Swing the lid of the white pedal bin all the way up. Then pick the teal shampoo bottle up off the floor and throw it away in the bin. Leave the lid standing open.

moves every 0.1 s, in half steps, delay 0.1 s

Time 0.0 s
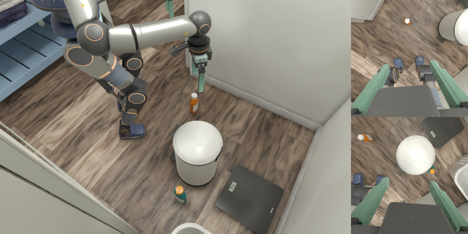C556 R509657394500600500517500401080e441589372 L483649489500600501517501402080e453594552

hold
R500502500 L500502500
R500508500e500508500 L500508500e500508500
R500516500e500516500 L500516500e500516500
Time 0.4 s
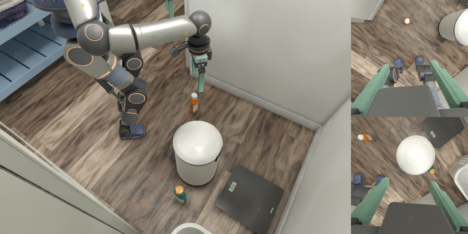C556 R509657394500600500517500401080e441589372 L483649489500600501517501402080e453595552

R500524500e500524500 L500524500e500524500
R500530500e500530500 L500530500e500530500
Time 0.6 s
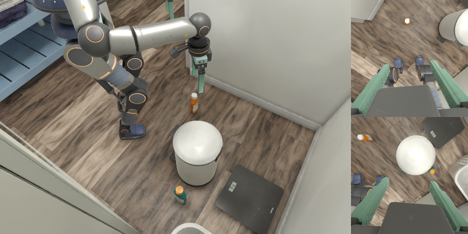C556 R509659394500600500517500401080e441592372 L483651489500600501517501402080e453598552

R500536500e500538500 L500536500e500538500
R500542500e500542500 L500542500e500542500
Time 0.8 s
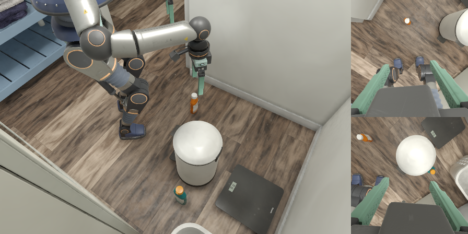C556 R509663394500600500517500401080e441596372 L483655489500600501517501402080e453602552

R500550500e501544502 L500550500e497544499
R500550500e499544503 L500550500e497544499
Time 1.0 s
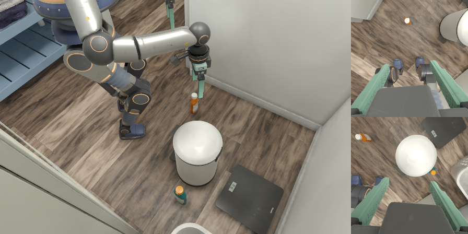C556 R509668394500600500517500401080e441601373 L483660489500600501517501402080e453607552

R500542500e500542500 L500542500e500540500
R500540500e500540500 L500540500e500540500
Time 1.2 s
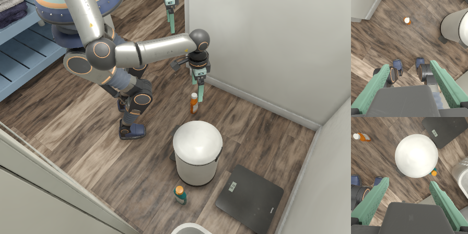C556 R509674394500600500517500401080e441606373 L483666489499600501517501402080e452611552

R500542500e500540500 L500542500e500540500
R500538500e500540500 L500538500e500540500
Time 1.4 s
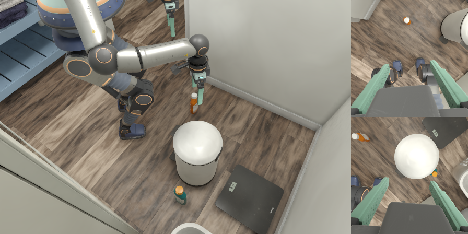C556 R509678394500600500517500401080e441610373 L483670489500600501517501401080e452616552

R500538500e500540500 L500538500e500540500
R500542500e500542500 L500542500e500542500
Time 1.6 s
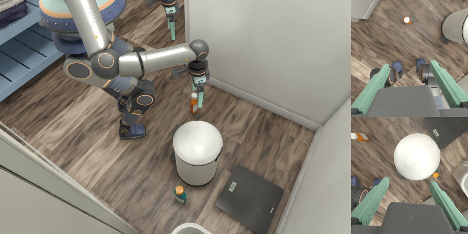C556 R509682394500600500517500401080e441614373 L483674489500600501517501402080e452620552

R500542500e500542500 L500542500e500542500
R500540500e500540500 L500540500e500540500
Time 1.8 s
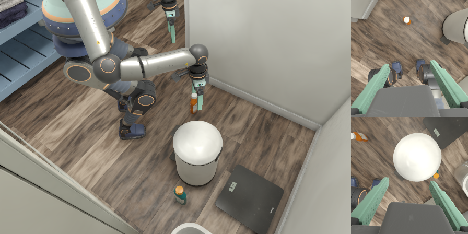C556 R509687394500600500517500401080e441619373 L483679489500600501517501401080e452625552

R500540500e500540500 L500540500e500540500
R500540500e500540500 L500538500e500540500
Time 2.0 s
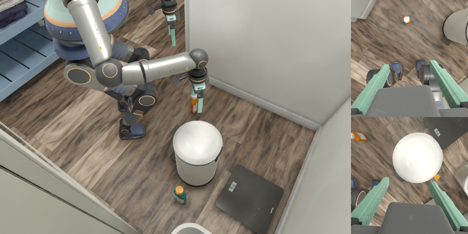C556 R509691394500600500517500401080e441623373 L483684489500600501517501402080e452629552

R500538500e500540500 L500538500e500540500
R500538500e500540500 L500538500e500540500
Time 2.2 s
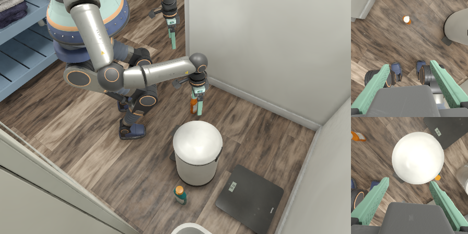C556 R509696394500600500517500401080e441628373 L483688489500600501517501402080e452633552

R500542500e500540500 L500542500e500540500
R500542500e500540500 L500542500e500540500
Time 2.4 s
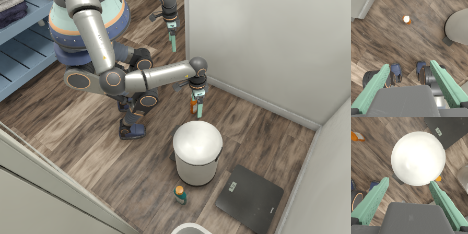C556 R509700394500600500517500401080e441632373 L483692489500600501517501402080e452638552

R500538500e500540500 L500540500e500540500
R500536500e500538500 L501538502e501538502
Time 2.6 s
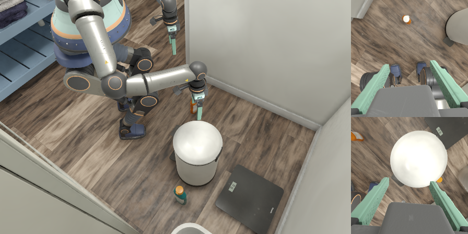C556 R509705394500600500517500401080e441637373 L483697489500600501517501401080e452642552

R500538500e502538499 L500536500e501538502
R500540500e500540500 L500538500e500540500
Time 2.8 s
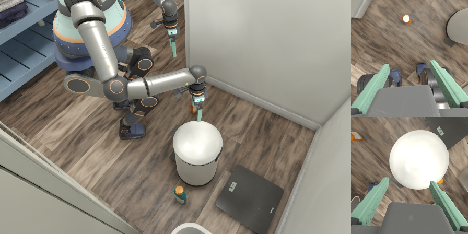C556 R509709394500600500517500401080e441641373 L483701489500600501517501402080e453646552

R500542500e500542500 L500542500e500542500
R500542500e500540500 L500542500e500542500
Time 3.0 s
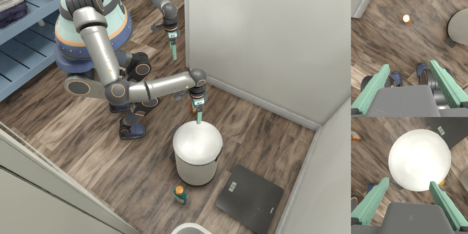C556 R509713394500600500517500401080e441645373 L483705489500600501517501402080e452651552

R500542500e500540500 L500542500e500542500
R502538499e500540500 L500540500e500540500
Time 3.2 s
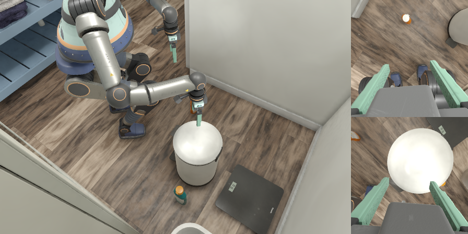C556 R509718394500600500517500401080e441650373 L483710489500600501517501402080e452655552

R500540500e500542500 L500542500e500540500
R500540500e500540500 L500540500e500540500
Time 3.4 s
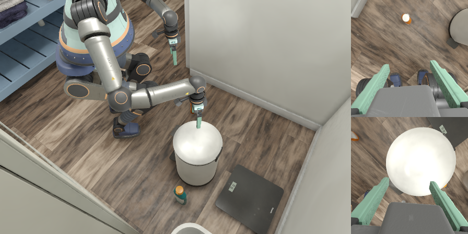C556 R509722394500600500517500401080e441654373 L483715489500600501517501402080e452660552

R500540500e500540500 L500538500e500540500
R500540500e500540500 L500538500e500540500
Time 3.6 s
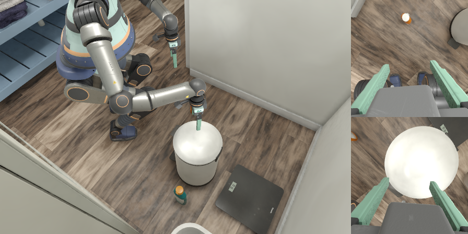C556 R509727394500600500517500401080e441659373 L483719489500600501517501402080e452664552

R500540500e500540500 L500540500e500540500
R500540500e500540500 L500540500e500540500
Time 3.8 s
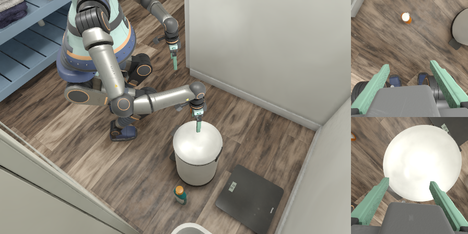C556 R509731394500600500517500401080e441663373 L483723489500600501517501402080e452669552

R500534500e499538498 L500536500e503538501
R500528500e499536496 L500530500e503538501
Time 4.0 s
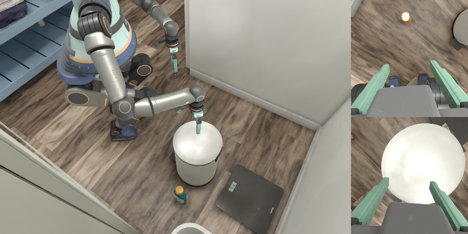C556 R509735394500600500517500401080e441667373 L483728489500600501517501402080e453673552

R500520500e501526497 L500520500e503528501
R500514500e500516500 L500512500e500516500
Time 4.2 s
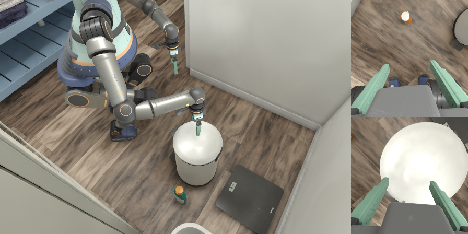C556 R509738394500600500517500401080e441671372 L483731489500600501517501402080e453676552

hold
hold
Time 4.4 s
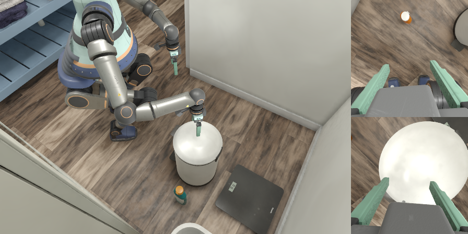C556 R509739394501600500517500401080e441671372 L483731489500600501517501402080e453677552

hold
R500500500 L500506500
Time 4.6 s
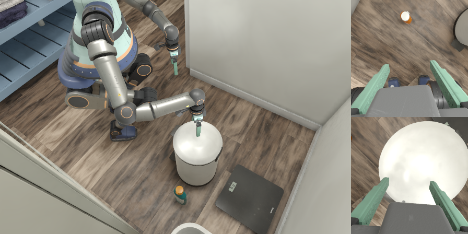C556 R509739394501600500517500401080e441671372 L483731489500600501517501402080e453677552

Re499506496 L500512500e500510500
Re500512493 L500520500e502520499
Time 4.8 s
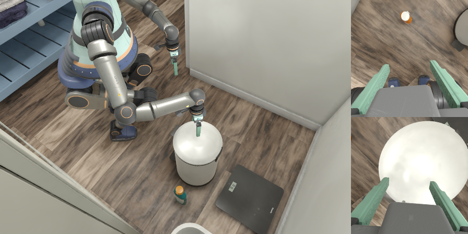C556 R509739394500600500517500401080e441672372 L483732489500600501517501402080e453678552

Re500516493 L500522500e503524501
R500500500e501514494 L500520500e500520500
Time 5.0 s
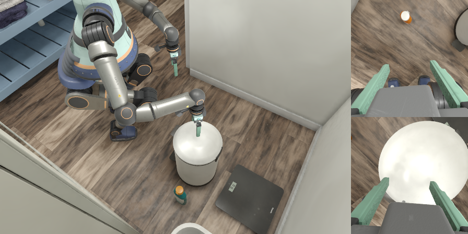C556 R509739394500600500517500401080e441673371 L483734489499600501517501402080e453680552

Re501510497 L500514500e500514500
hold
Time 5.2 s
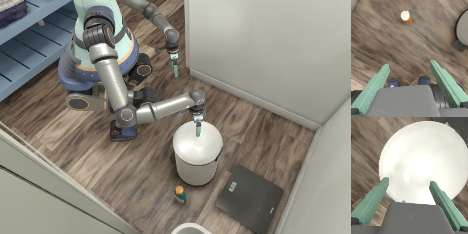C556 R509739394500600500517500401080e441675371 L483736489500600501517501402080e453682553

hold
hold
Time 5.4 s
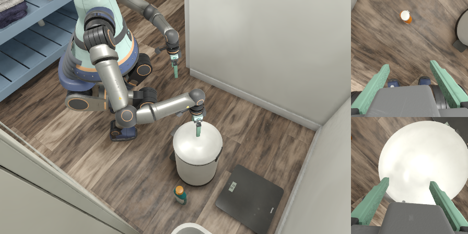C556 R509739394500600500517500401080e441675371 L483737489500600501517501402080e453682553

hold
R484502509498502497460
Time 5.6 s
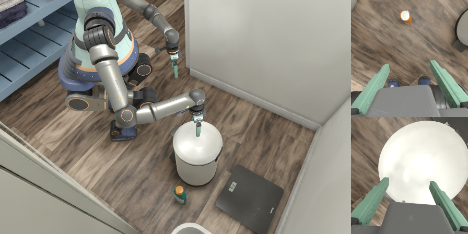C556 R509739394500600500517500401080e441675371 L483737489500600501517501402080e453682553

R464502518496504491460
R444502524493508486460
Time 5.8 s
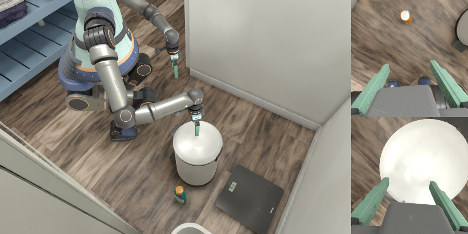C556 R505739396504600499516498401070e438674369 L483737489500600501517501402080e453682552

R429500532491510480460
R420500538490510478460
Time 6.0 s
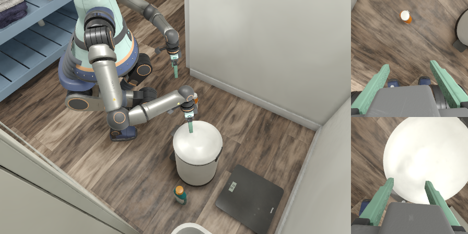C556 R498739399511599494511493401052e430672366 L483737489500600501517501402080e453682552

R413500540490510478460
R410500542489512476460
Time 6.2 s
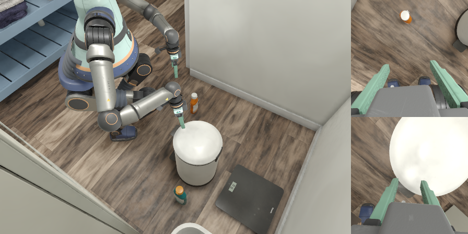C556 R489739403519598489507488401034e423670364 L483737489500600501517501402080e453682552

R413504540489512476466
R428524530489512476500
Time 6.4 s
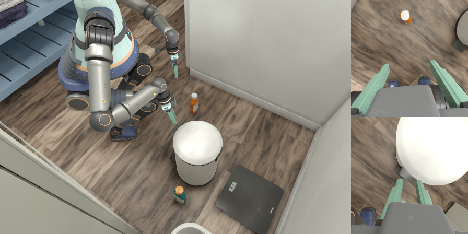C556 R479740408527595484501483401016e416671364 L483737489500600501517501402080e453682552

R447548522489512476500
R477564509492510481500
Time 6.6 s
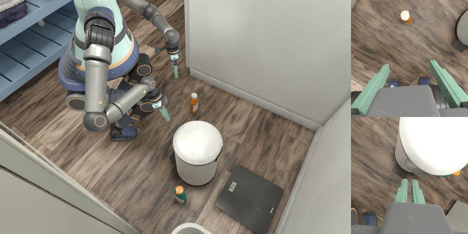C556 R473745410535591479495479402000e409675368 L483737489500600501517501402080e453682552

R502566496495506489500
R512554492497502495500 L500500500
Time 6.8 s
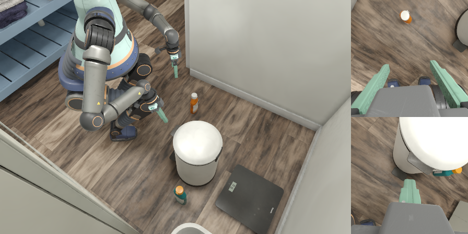C556 R473752410538589476492477403000e406679371 L483737489500600501517501402080e453682552

R511538495498500497500
R505518497
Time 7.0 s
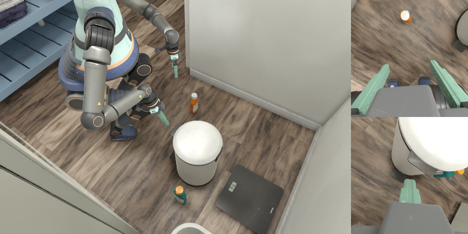C556 R474757409539589475491476403000e406681373 L483737489500600501517501402080e453682553

hold
hold
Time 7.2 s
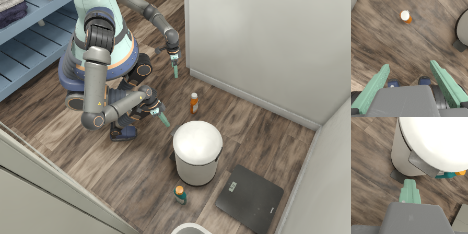C556 R474757409539588475491476403000e406681373 L483737489500600501517501402080e453682553

R502500499
R503502498
R510516490
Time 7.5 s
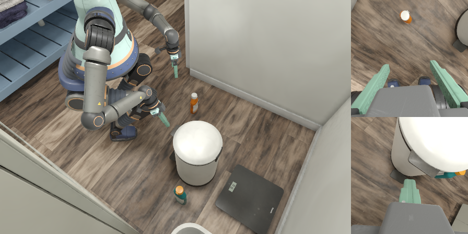C556 R474757409539588475491476403000e406681373 L483737489500600501517501402080e453682553

R518532483
R524544479501502497500
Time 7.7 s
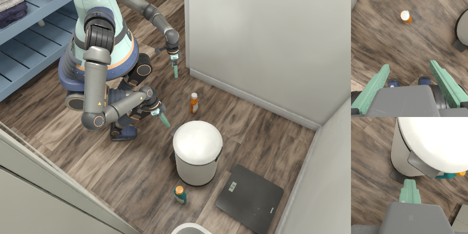C556 R475760407539588475491476403000e407682374 L483737489500600501517501402080e453682552

R527548476
R527542479500500500500
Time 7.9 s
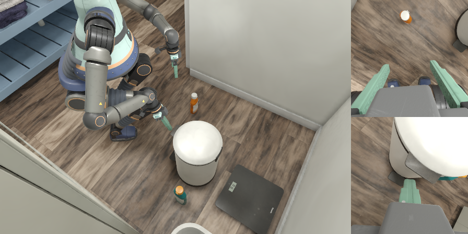C556 R478765405540588474490477403000e408684375 L483737489500600501517501402080e453682552

R520530484
R513506491
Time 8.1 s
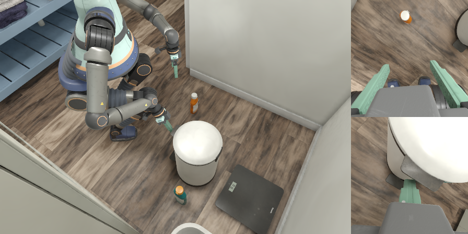C556 R481769402540588474490476403000e409685376 L483737489500600501517501402080e453682552

R507480495
R503456498
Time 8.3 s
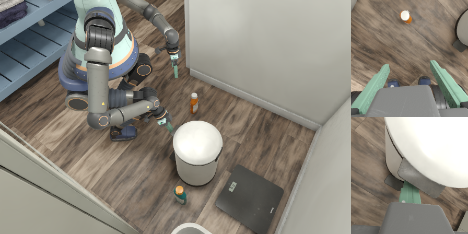C556 R482769402540588475490477403000e410684375 L483737489500600501517501402080e453682552

R502444496
R505432494499500498500
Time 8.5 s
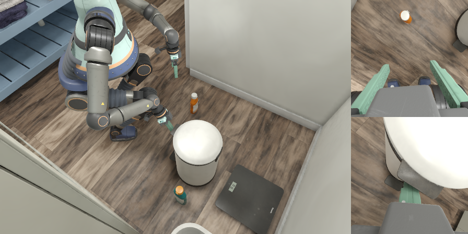C556 R482764402540588475490477403000e410681373 L483737489500600501517501402080e453682552

R512420492498500497500e513462467
R518410488498500497500
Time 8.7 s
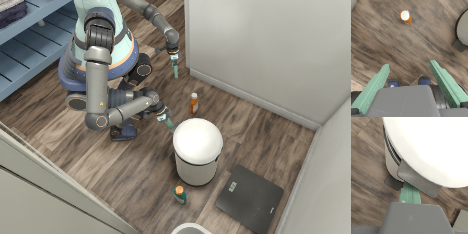C556 R483756401540588474490476403000e411677369 L483737489500600501517501402080e453682552

R525404483497500495500
R531406478497500495500
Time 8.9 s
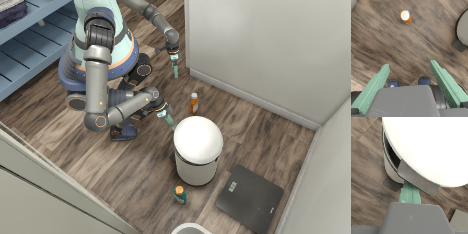C556 R485745400542587474490476404000e413672365 L483737489500600501517501402080e453682552

R537410477497500495500
R544410472495500493500
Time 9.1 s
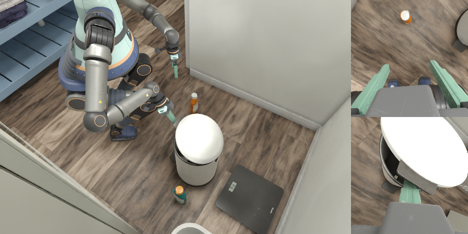C556 R489735397543586473489475404000e416667362 L483737489500600501517501402080e453682552

R547414470495500493500
R556420464494500495500
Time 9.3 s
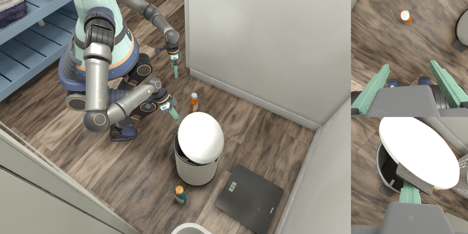C556 R494726394546584471489474404000e419662359 L483737489500600501517501402080e453682552

R560426461494500495500
R567432456495500493500e531460488
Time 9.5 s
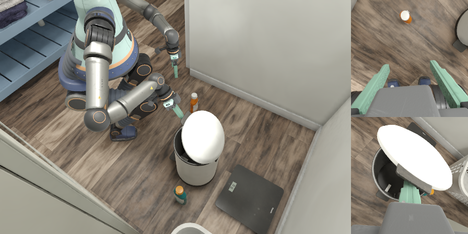C556 R500717391547583470488472405000e422658358 L483737489500600501517501402080e453682552

R570440454495500493500
R576448452495500493500
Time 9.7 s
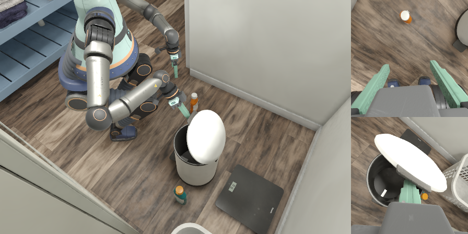C556 R507710386549581469488471405000e426653357 L483737489500600501517501402080e453682552

R580454450495500493500
R580462450495500493500
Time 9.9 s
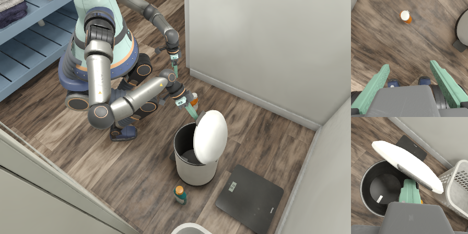C556 R515704381551580468487470405000e430650356 L483737489500600501517501402080e453682552

R578470451495500493500
R567480456497500495500
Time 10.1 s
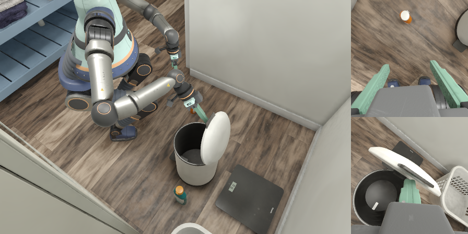C556 R524700375552578466486469406000e434647356 L483737489500600501517501402080e453682552

R557486466498500497500
R546492475
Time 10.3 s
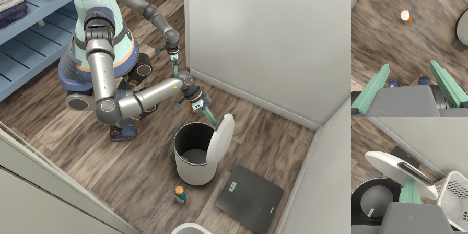C556 R531698371553577466486468406000e437650358 L483737489500600501517501402080e453682552

R537496479499500498500
R528498484
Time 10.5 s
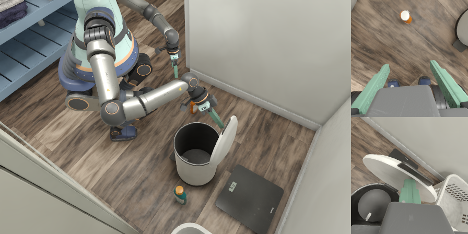C556 R536698368554577466486468406000e439654359 L483737489500600501517501402080e453682552

R521498488
R511500495
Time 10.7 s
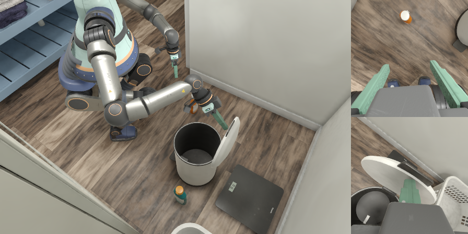C556 R538698366554577465486468406000e440655360 L483737489500600501517501402080e453682552

hold
hold
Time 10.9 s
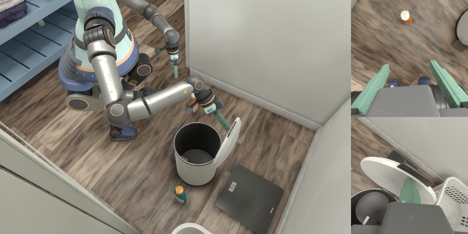C556 R539698366554577465486468406000e440655360 L483737489500600501517501402080e453682553

hold
R484500509501500497500
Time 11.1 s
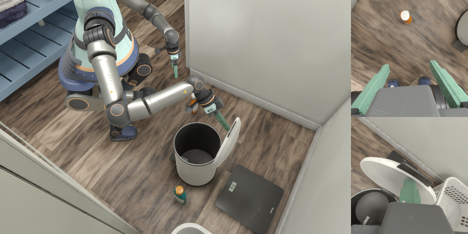C556 R539698366554577465486468406000e440656360 L483737489500600501517501402080e453682553

R465502517501500497540
R452510518502502499540e474446479
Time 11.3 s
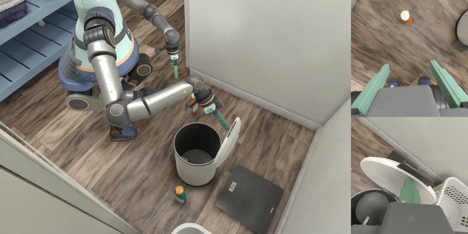C556 R536698367554576465485468406000e438652359 L483737489500600501517501402080e453682552

R449516513502504499540e482410478
R447520512502506499540e506360484
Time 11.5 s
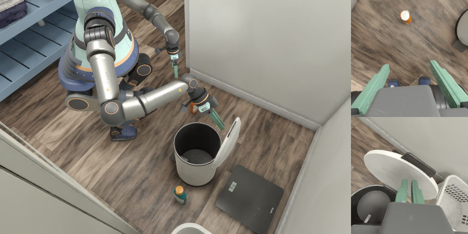C556 R531699369555576465484468406016e435643356 L483737489500600501517501402080e453682552

R440540500506512498540e521358502
R429564478511518498537e514406510
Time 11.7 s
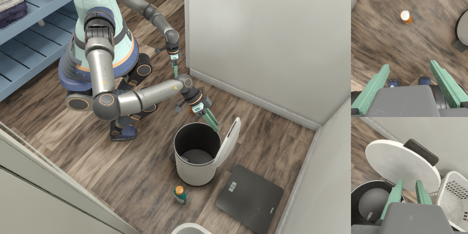C556 R526701370554576464482469407034e438627356 L483737489500600501517501402080e453682552

R425576464513522498500
R426578466512524496500
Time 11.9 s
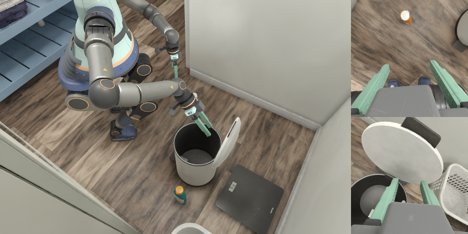C556 R518710367553577463475473407052e438622357 L483737489499600501517501402080e453682552

R427576468509524496500
R426578466511522498500
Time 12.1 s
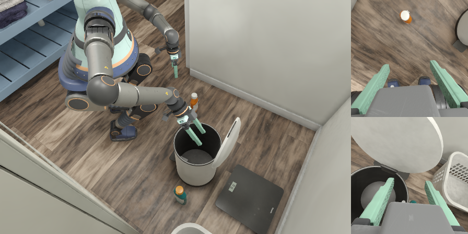C556 R510718363551577462466477409066e437623356 L483737489500600501517501402080e453682552

R429576467512522496500
R427578468511524495500
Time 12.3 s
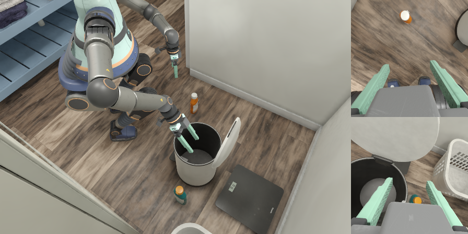C556 R502726360548578461459481411066e436625356 L483737489500600501517501402080e453682552

R427578468509522496500
R429574467509522496500
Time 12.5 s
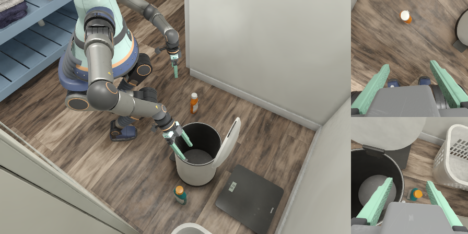C556 R494735356547579460451486414066e436629356 L483737489500600501517501402080e453682552

R427576468509522496500
R430578468509524496500
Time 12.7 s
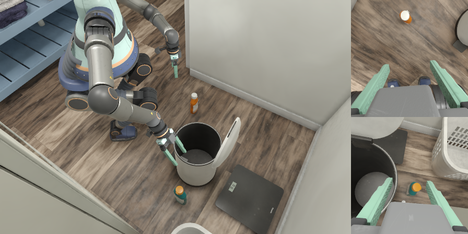C556 R486743352545580459444489418066e434634355 L483737489500600501517501402080e453682552

R439586467511522498500
R454592468511520498500
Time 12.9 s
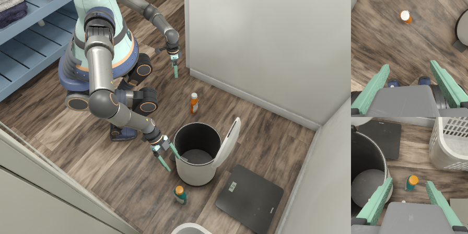C556 R479752349542580458437493423066e432640355 L483737489500600501517501402080e453682552

R481598472508518497500
R507598478505514497500
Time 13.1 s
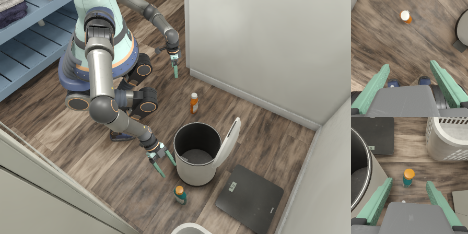C556 R475763345540582458431497427066e430650356 L483737489500600501517501402080e453682552

R525592483505510497500
R531580486503506498500
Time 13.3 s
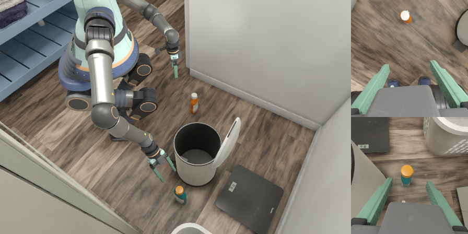C556 R476774343539582458428499431066e428661360 L483737489500600501517501402080e453682552

R526560489502504499500
R519542492
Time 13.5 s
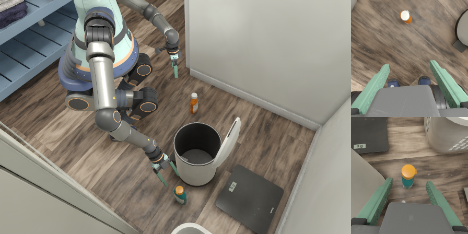C556 R480782341539582458426501432066e428669364 L483737489500600501517501402080e453682552

R511520495500502500500
hold
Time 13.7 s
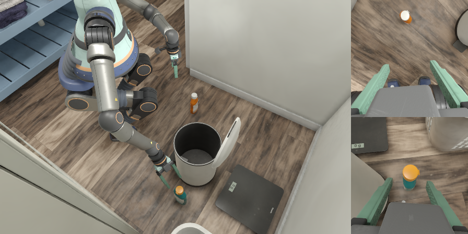C556 R481786341539582458426501433066e429672365 L483737489500600501517501402080e453682552

hold
hold
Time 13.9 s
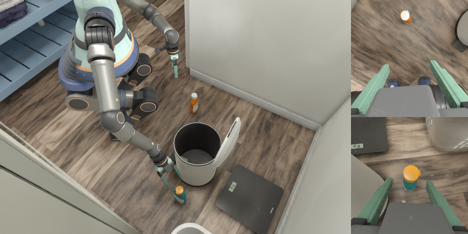C556 R482786341538582458425501433066e429672365 L483737489500600501517501402080e453682552

R505514489
R512528479501500502500
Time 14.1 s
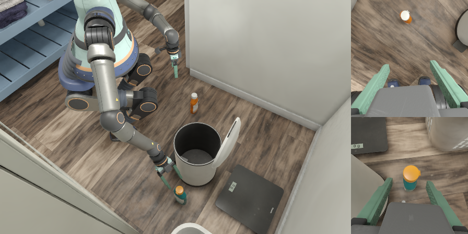C556 R482786340538582458425501433066e429673366 L483737489500600501517501402080e453682552

R517538476
R521540474499500503500
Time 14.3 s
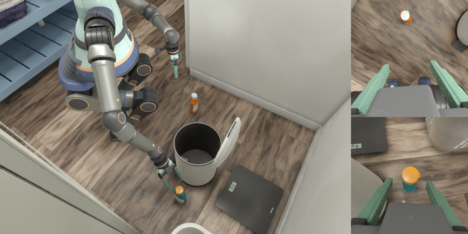C556 R483790338538583459425501433066e431677370 L483737489500600501517501402080e453682552

R519538478
R518530480
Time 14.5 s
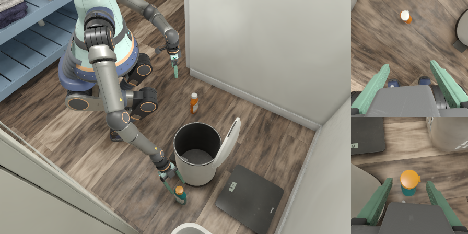C556 R485794335537583458425500433066e434683375 L483737489500600501517501402080e453682552

R516526481499498498500
R513522487
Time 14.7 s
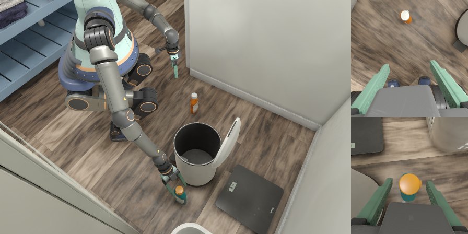C556 R487798333537583459426500433066e437687381 L483737489500600501517501402080e453682552

hold
R498502497498502501500
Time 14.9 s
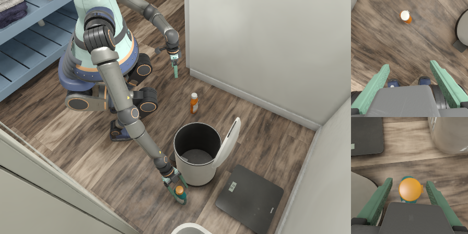C556 R488800332538583459426501433066e439691386 L483737489500600501517501402080e453682552

hold
hold
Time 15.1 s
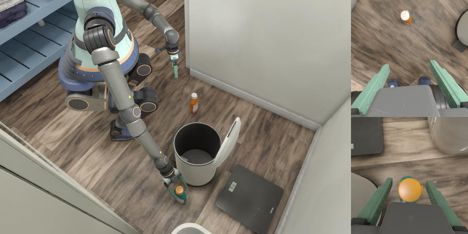C556 R488800332537583458426500433066e439691386 L483737489500600501517501402080e453682552

R500500500500500500494
hold
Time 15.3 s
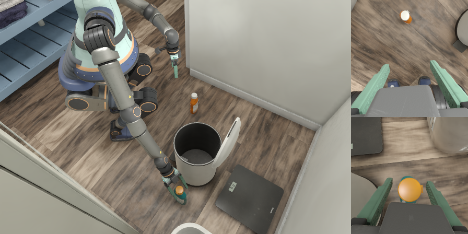C556 R488800332537583458425500433065e439691386 L483737489500600501517501402080e453682552

R500500500500500500494
hold
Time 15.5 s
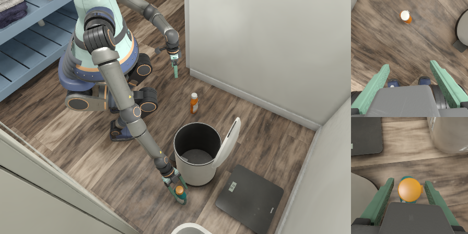C556 R488800332537583458426500433056e439691386 L483737489500600501517501402080e453682552

R500500500500500500494
hold
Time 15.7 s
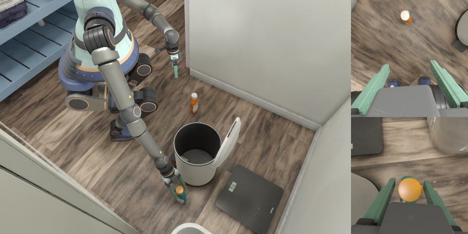C556 R488800332537583458426500433051e439691386 L483737489500600501517501402080e453682552

R500500500500500500494
hold
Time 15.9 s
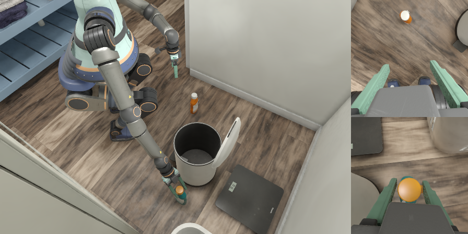C556 R488800332537583458426500433045e439691386 L483737489500600501517501402080e453682552

R500500500500500500494
hold
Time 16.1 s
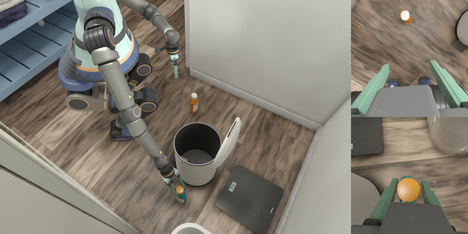C556 R488800332537583458426500433044e439691386 L483737489500600501517501402080e453682552

R500500500500500500494
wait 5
R502500499
Re495504503
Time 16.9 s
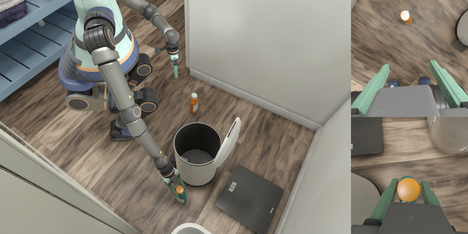C556 R488800332537583458426500433044e439691387 L483737489500600501517501402080e453682552

hold
hold
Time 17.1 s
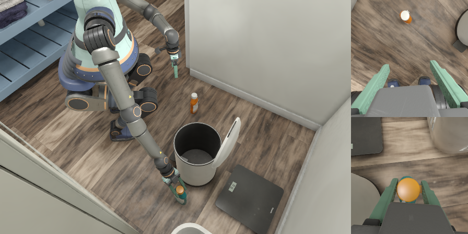C556 R488800332537583458425500434044e439691387 L483737489500600501517501402080e453682552

Re495504503
hold
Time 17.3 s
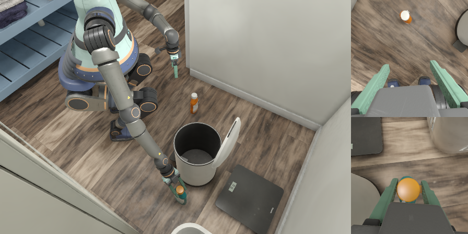C556 R488800332537583458425500433044e438691387 L483737489500600501517501402080e453682552

R502498499
Re496504505
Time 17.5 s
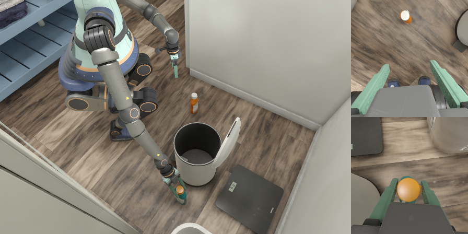C556 R488800332537583458425500433044e438691387 L483737489500600501517501402080e453682552

hold
hold
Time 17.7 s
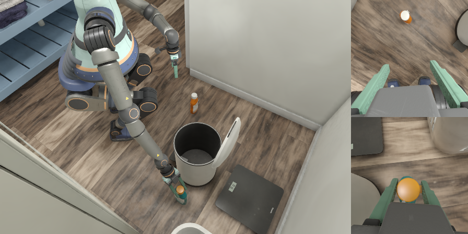C556 R488800332537583459425500434044e437692388 L483737489500600501517501402080e453682552

hold
Re496506508
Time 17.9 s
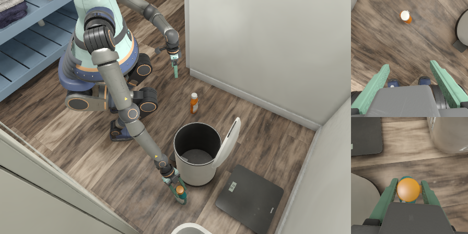C556 R488800332537583458425500433044e437692388 L483737489500600501517501402080e453682552

R502498499
hold
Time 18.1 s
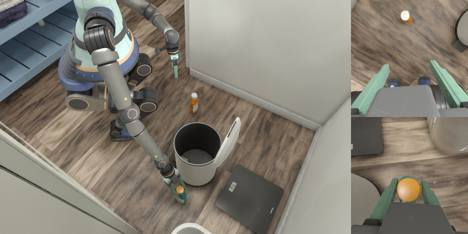C556 R488800332537583459425500434044e437693389 L483737489500600501517501402080e453682552

R503498498e496506508
Re495508511
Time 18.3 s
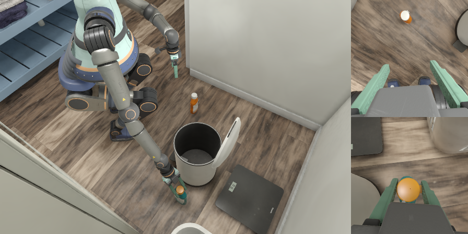C556 R488800332537583458425500433044e437693389 L483737489500600501517501402080e453682552

R499498498
hold
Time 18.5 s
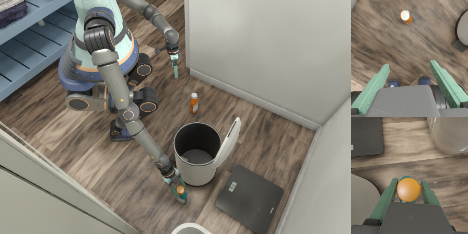C556 R488800332537583459425500434044e436694390 L483737489500600501517501402080e453682552

R501498497499500498500e502504511
R503494501
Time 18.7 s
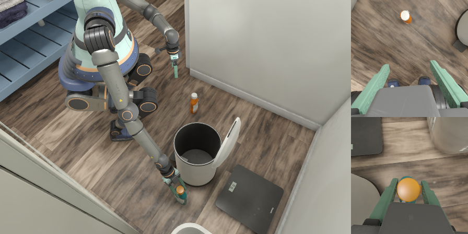C556 R488800332537583459426500433044e436694391 L483737489500600501517501402080e453682552

R499482503
R499460496
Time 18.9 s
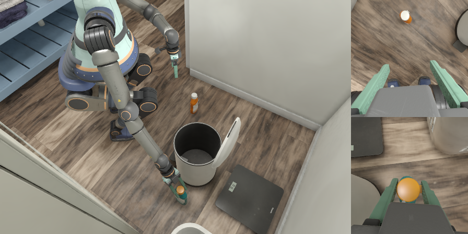C556 R488799333537583459425500433044e431696392 L483737489500600501517501402080e453682552

R498444494
R498434497
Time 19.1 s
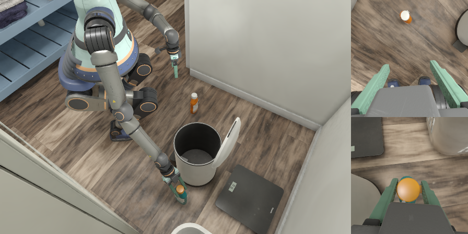C556 R488794332537583459425500433044e423697392 L483737489500600501517501402080e453682552

R500426500500498500500
R505420504
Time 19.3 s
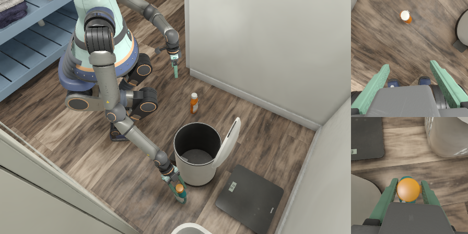C556 R487787331537583459425500433044e415697391 L483737489500600501517501402080e453682552

R507410507501496502500
R508402509504496502500
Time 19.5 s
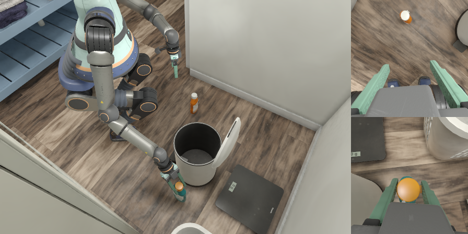C556 R487778332536584459426499433044e410695389 L483737489500600501517501402080e453682552

R508396509504496502500e461470468
R508394509502496503500e469468465
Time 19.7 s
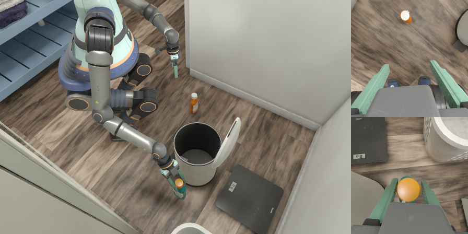C556 R488767333536585461427500432044e405692386 L483737489500600501517501402080e453682552

R510392510502494503500
R510394510504494502500
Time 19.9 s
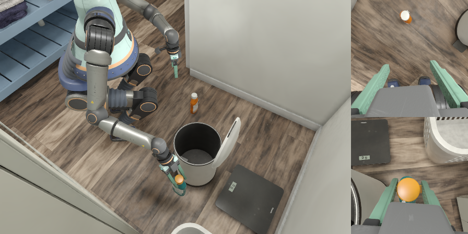C556 R488756334535586463428499430044e402688382 L483737489500600501517501402080e453682552

R510394508504496502500
R510394508502496503500
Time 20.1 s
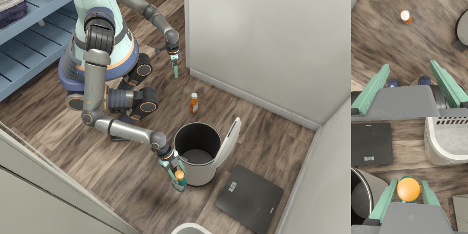C556 R489744335535587465430499429044e401685379 L483737489500600501517501402080e453682552

R508392509502494503500
R508394509504494502500
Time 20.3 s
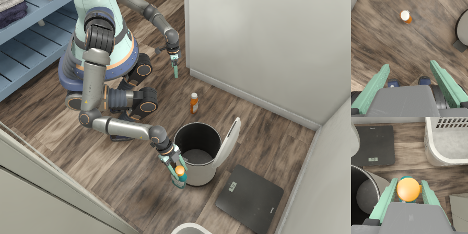C556 R490733336534588466431499428044e401682375 L483737489500600501517501402080e453682552

R508394509504496502500
R513396515502496503500
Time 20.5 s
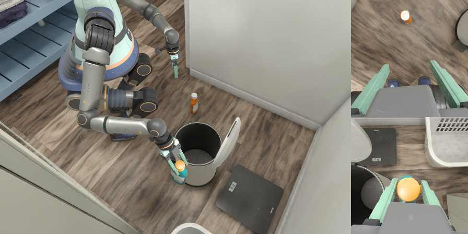C556 R491721337534589468433500426044e402679372 L483737489500600501517501402080e453682552

R521398527503494505500e534464465
R533412541505494504500e546462464
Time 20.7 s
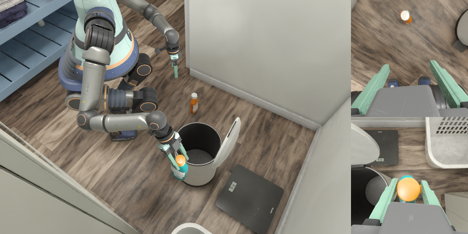C556 R492710339533589470434499425044e406675368 L483737489500600501517501402080e453682552

R546426556505494504500
R555446569503494505500
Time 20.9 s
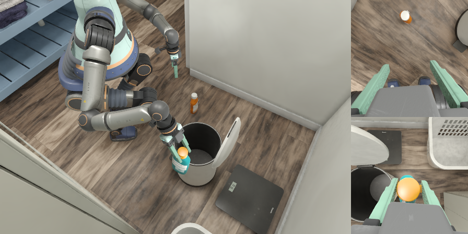C556 R496701344532591473436500423044e412671365 L483737489500600501517501402080e453682552

R560468577503494505500
R565486584505494504500
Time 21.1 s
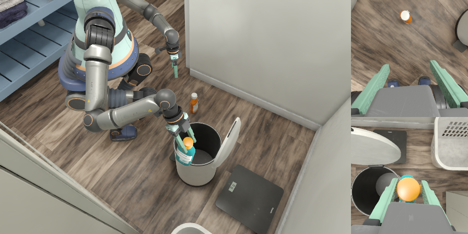C556 R503696352531592474438499422044e420666362 L483737489500600501517501402080e453682552

R565502584507492503500e567446481
R560522577507492503500
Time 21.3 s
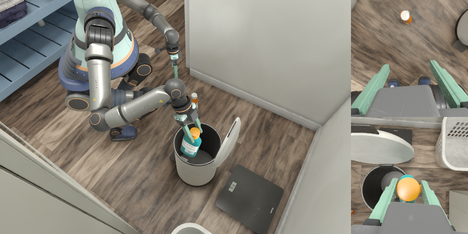C556 R510695362529593476439499420044e428660359 L483737489500600501517501402080e453682552

R553546566505496504500e559474501
R541566549504496502500e546518517
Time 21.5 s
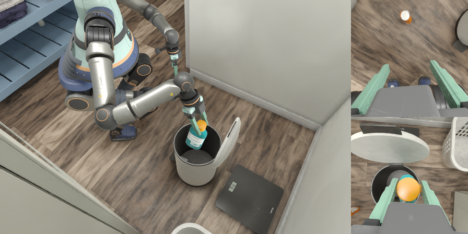C556 R516698369528593478441499419044e434656359 L483737489500600501517501402080e453682552

R530582533e523544523
R516594520e506548523
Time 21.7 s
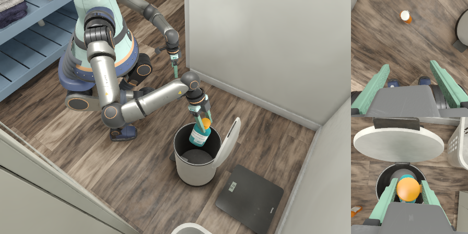C556 R520706374528594480442500418044e437661362 L483737489500600501517501402080e453682552

R508596509
R504596502
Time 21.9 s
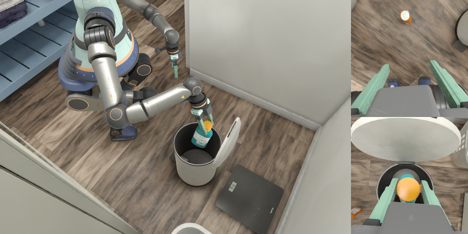C556 R522717375528594480442500418044e437666364 L483737489500600501517501402080e453682552

R500598500
R500594500
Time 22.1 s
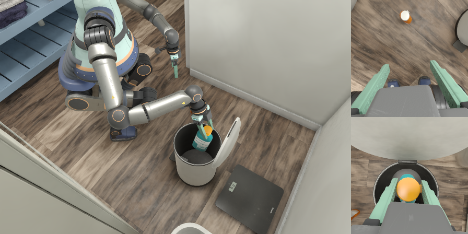C556 R522728375528594480442500418044e437670367 L483737489500600501517501402080e453682552

R503594501
R504592499
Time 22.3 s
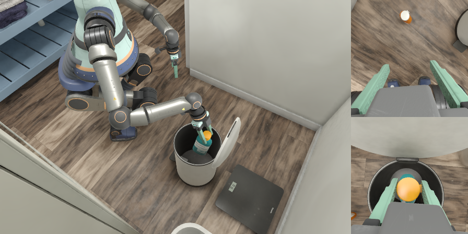C556 R522739375528594480442500418044e437675370 L483737489500600501517501402080e453682552

R503596501
R502592499
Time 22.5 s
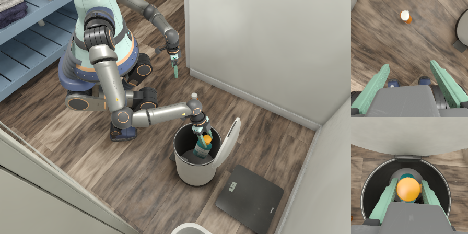C556 R522749375528594480442500418044e437680374 L483737489500600501517501402080e453682552

R502594499
R502588499500498500500
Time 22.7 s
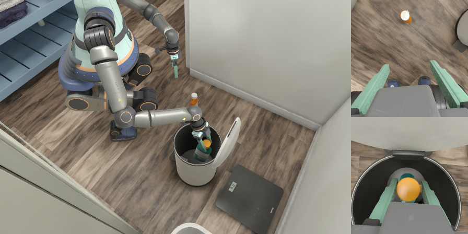C556 R523760375528594480442500418044e439684378 L483737489500600501517501402080e453682552

R503576501
R501566502
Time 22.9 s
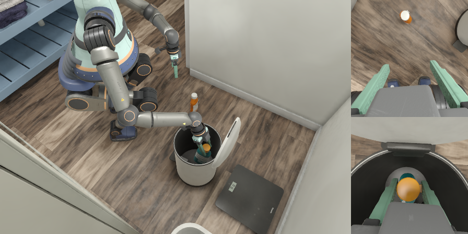C556 R523770375528594480443500418044e441687382 L483737489500600501517501402080e453682552

R501560502
R500550500
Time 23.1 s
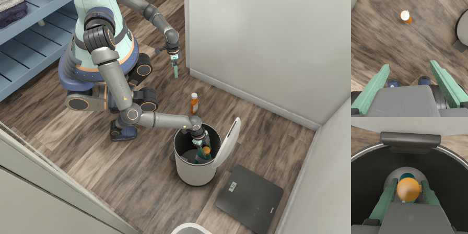C556 R523777375528594480443500418044e443689386 L483737489500600501517501402080e453682552

R500538500
R500524500
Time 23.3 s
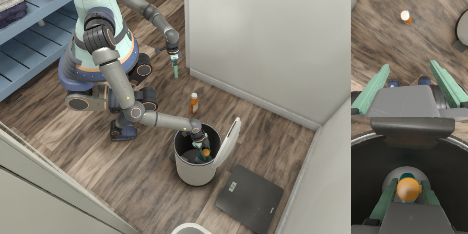C556 R523783375528594480443500418044e445690389 L483737489500600501517501402080e453682552

hold
hold
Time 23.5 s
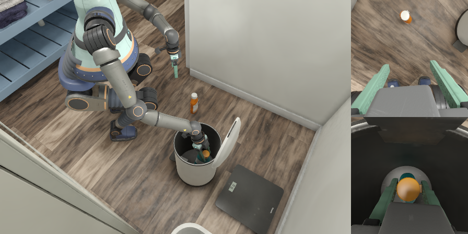C556 R523785375528594480443500418044e446691390 L483737489500600501517501402080e453682552

R500498500
hold
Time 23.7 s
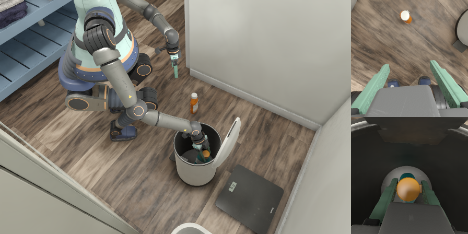C556 R523785375528594480443500418044e446691390 L483737489500600501517501402080e453682552

hold
R500500500500500500516
hold
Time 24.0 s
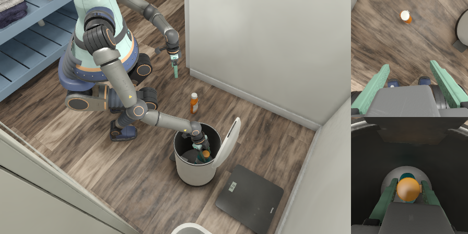C556 R523785375528594480443500418045e446691391 L483737489500600501517501402080e453682552

hold
hold
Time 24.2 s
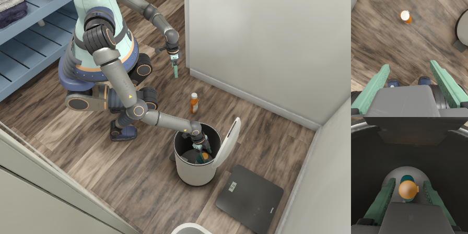C556 R523785375528594480443500418060e446691391 L483737489500600501517501402080e453682552

R497490499501500502506
R496470501
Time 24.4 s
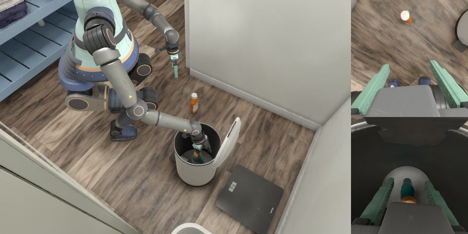C556 R523785375528594480443500418064e445690390 L483737489500600501517501402080e453682552

R496448501
R497426502
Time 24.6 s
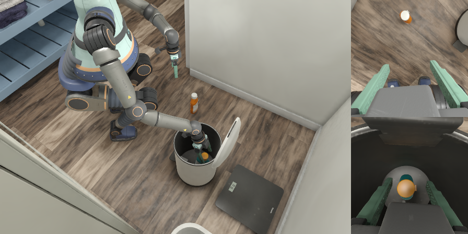C556 R523781375528594481443500418066e443689386 L483737489500600501517501402080e453682552

R497408502e473466446
R494398502e476460444
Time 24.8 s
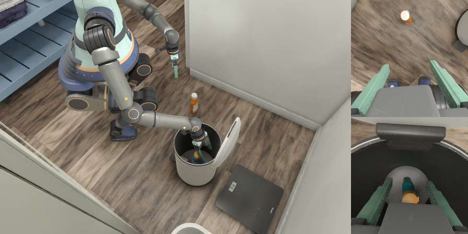C556 R522772375528594481443500418066e439686380 L483737489500600501517501402080e453682552

R491396504e477458448
R486394507e479456451
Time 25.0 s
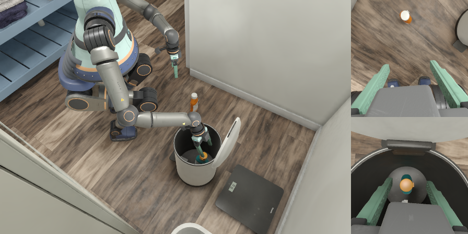C556 R522760375528594480443500418066e437681375 L483737489500600501517501402080e453682552

R473402514500502500514e475452454
R453412523e467450455
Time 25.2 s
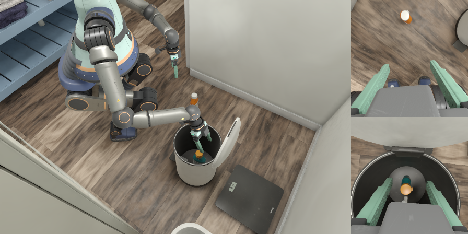C556 R520748376528594480443500418066e434676369 L483737489500600501517501402080e453682552

R438426530e460450460
R432442535e460454467
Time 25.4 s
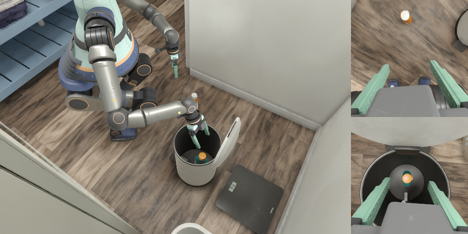C556 R514739379528594480442500418080e430670365 L483737489500600501517501402080e453682552

R438458533e466464475
R452470526
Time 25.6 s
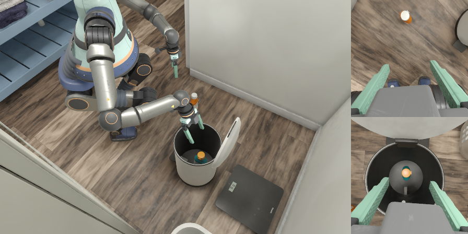C556 R506733383528594480443500418080e426666362 L483737489500600501517501402080e453682552

R470482516
R486492507
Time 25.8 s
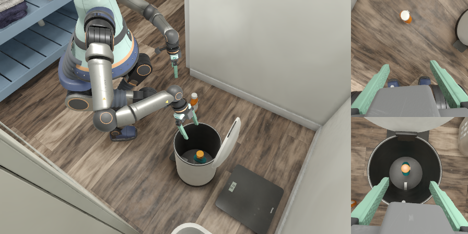C556 R502730386528594480442500418080e424664361 L483737489500600501517501402080e453682552

hold
hold
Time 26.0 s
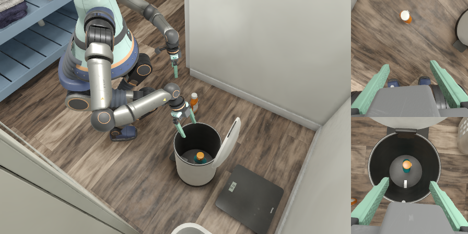C556 R501730386528594480442500418080e424664361 L483737489500600501517501402080e453682552

hold
hold
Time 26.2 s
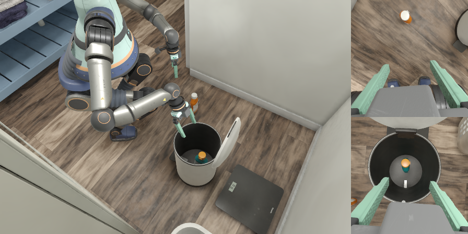C556 R501730386528594480442500418080e424664361 L483737489500600501517501402080e453682552

hold
hold
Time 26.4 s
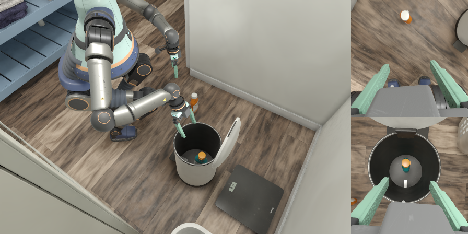C556 R501730386528594480442500418080e424664361 L483737489500600501517501402080e453682552

hold
hold
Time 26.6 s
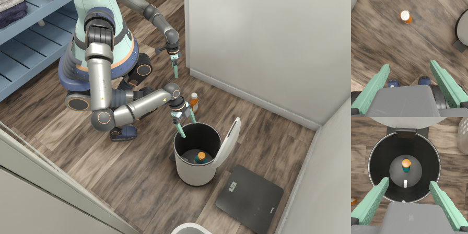C556 R501730386528594480442500418080e424664361 L483737489500600501517501402080e453682552

hold
hold
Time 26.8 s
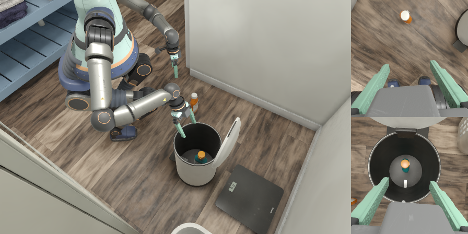C556 R501730386528594480442500418080e424664361 L483737489500600501517501402080e453682552

hold
hold
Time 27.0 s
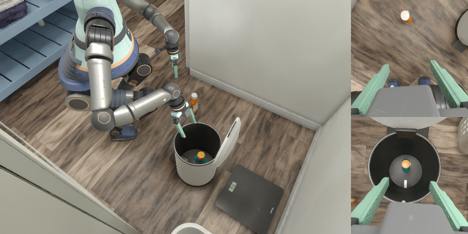C556 R501730386528594480442500418080e424664361 L483737489500600501517501402080e453682552

hold
hold
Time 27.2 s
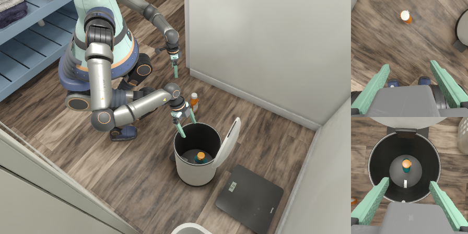C556 R501730386528594480442500418080e424664361 L483737489500600501517501402080e453682552

hold
hold
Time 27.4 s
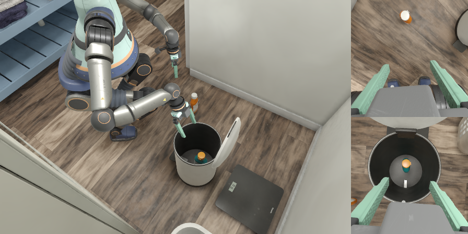C556 R501730386528594480442500418080e424664361 L483737489500600501517501402080e453682552

hold
hold
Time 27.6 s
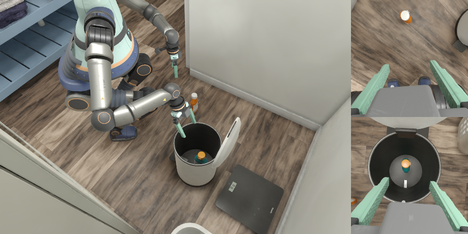C556 R501730386528594480442500418080e424664361 L483737489500600501517501402080e453682552

hold
hold
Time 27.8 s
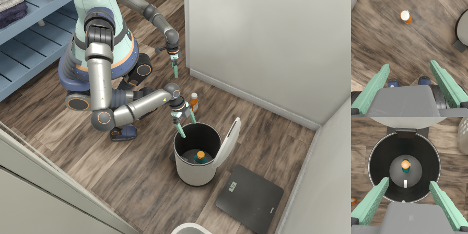C556 R501730386528594480442500418080e424664361 L483737489500600501517501402080e453682552

hold
hold
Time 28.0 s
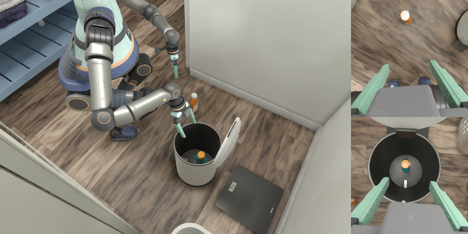C556 R501730386528594480442500418080e424664361 L483737489500600501517501402080e453682552

hold
hold
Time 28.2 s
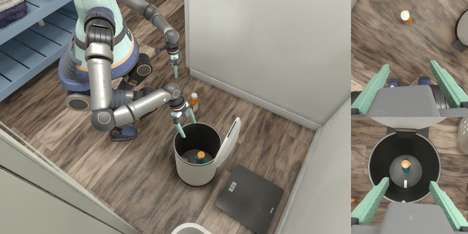C556 R501730386528594480442500418080e424664361 L483737489500600501517501402080e453682552

hold
hold
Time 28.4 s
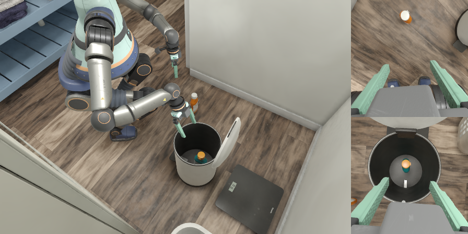C556 R501730386528594480442500418080e424664361 L483737489500600501517501402080e453682552

done
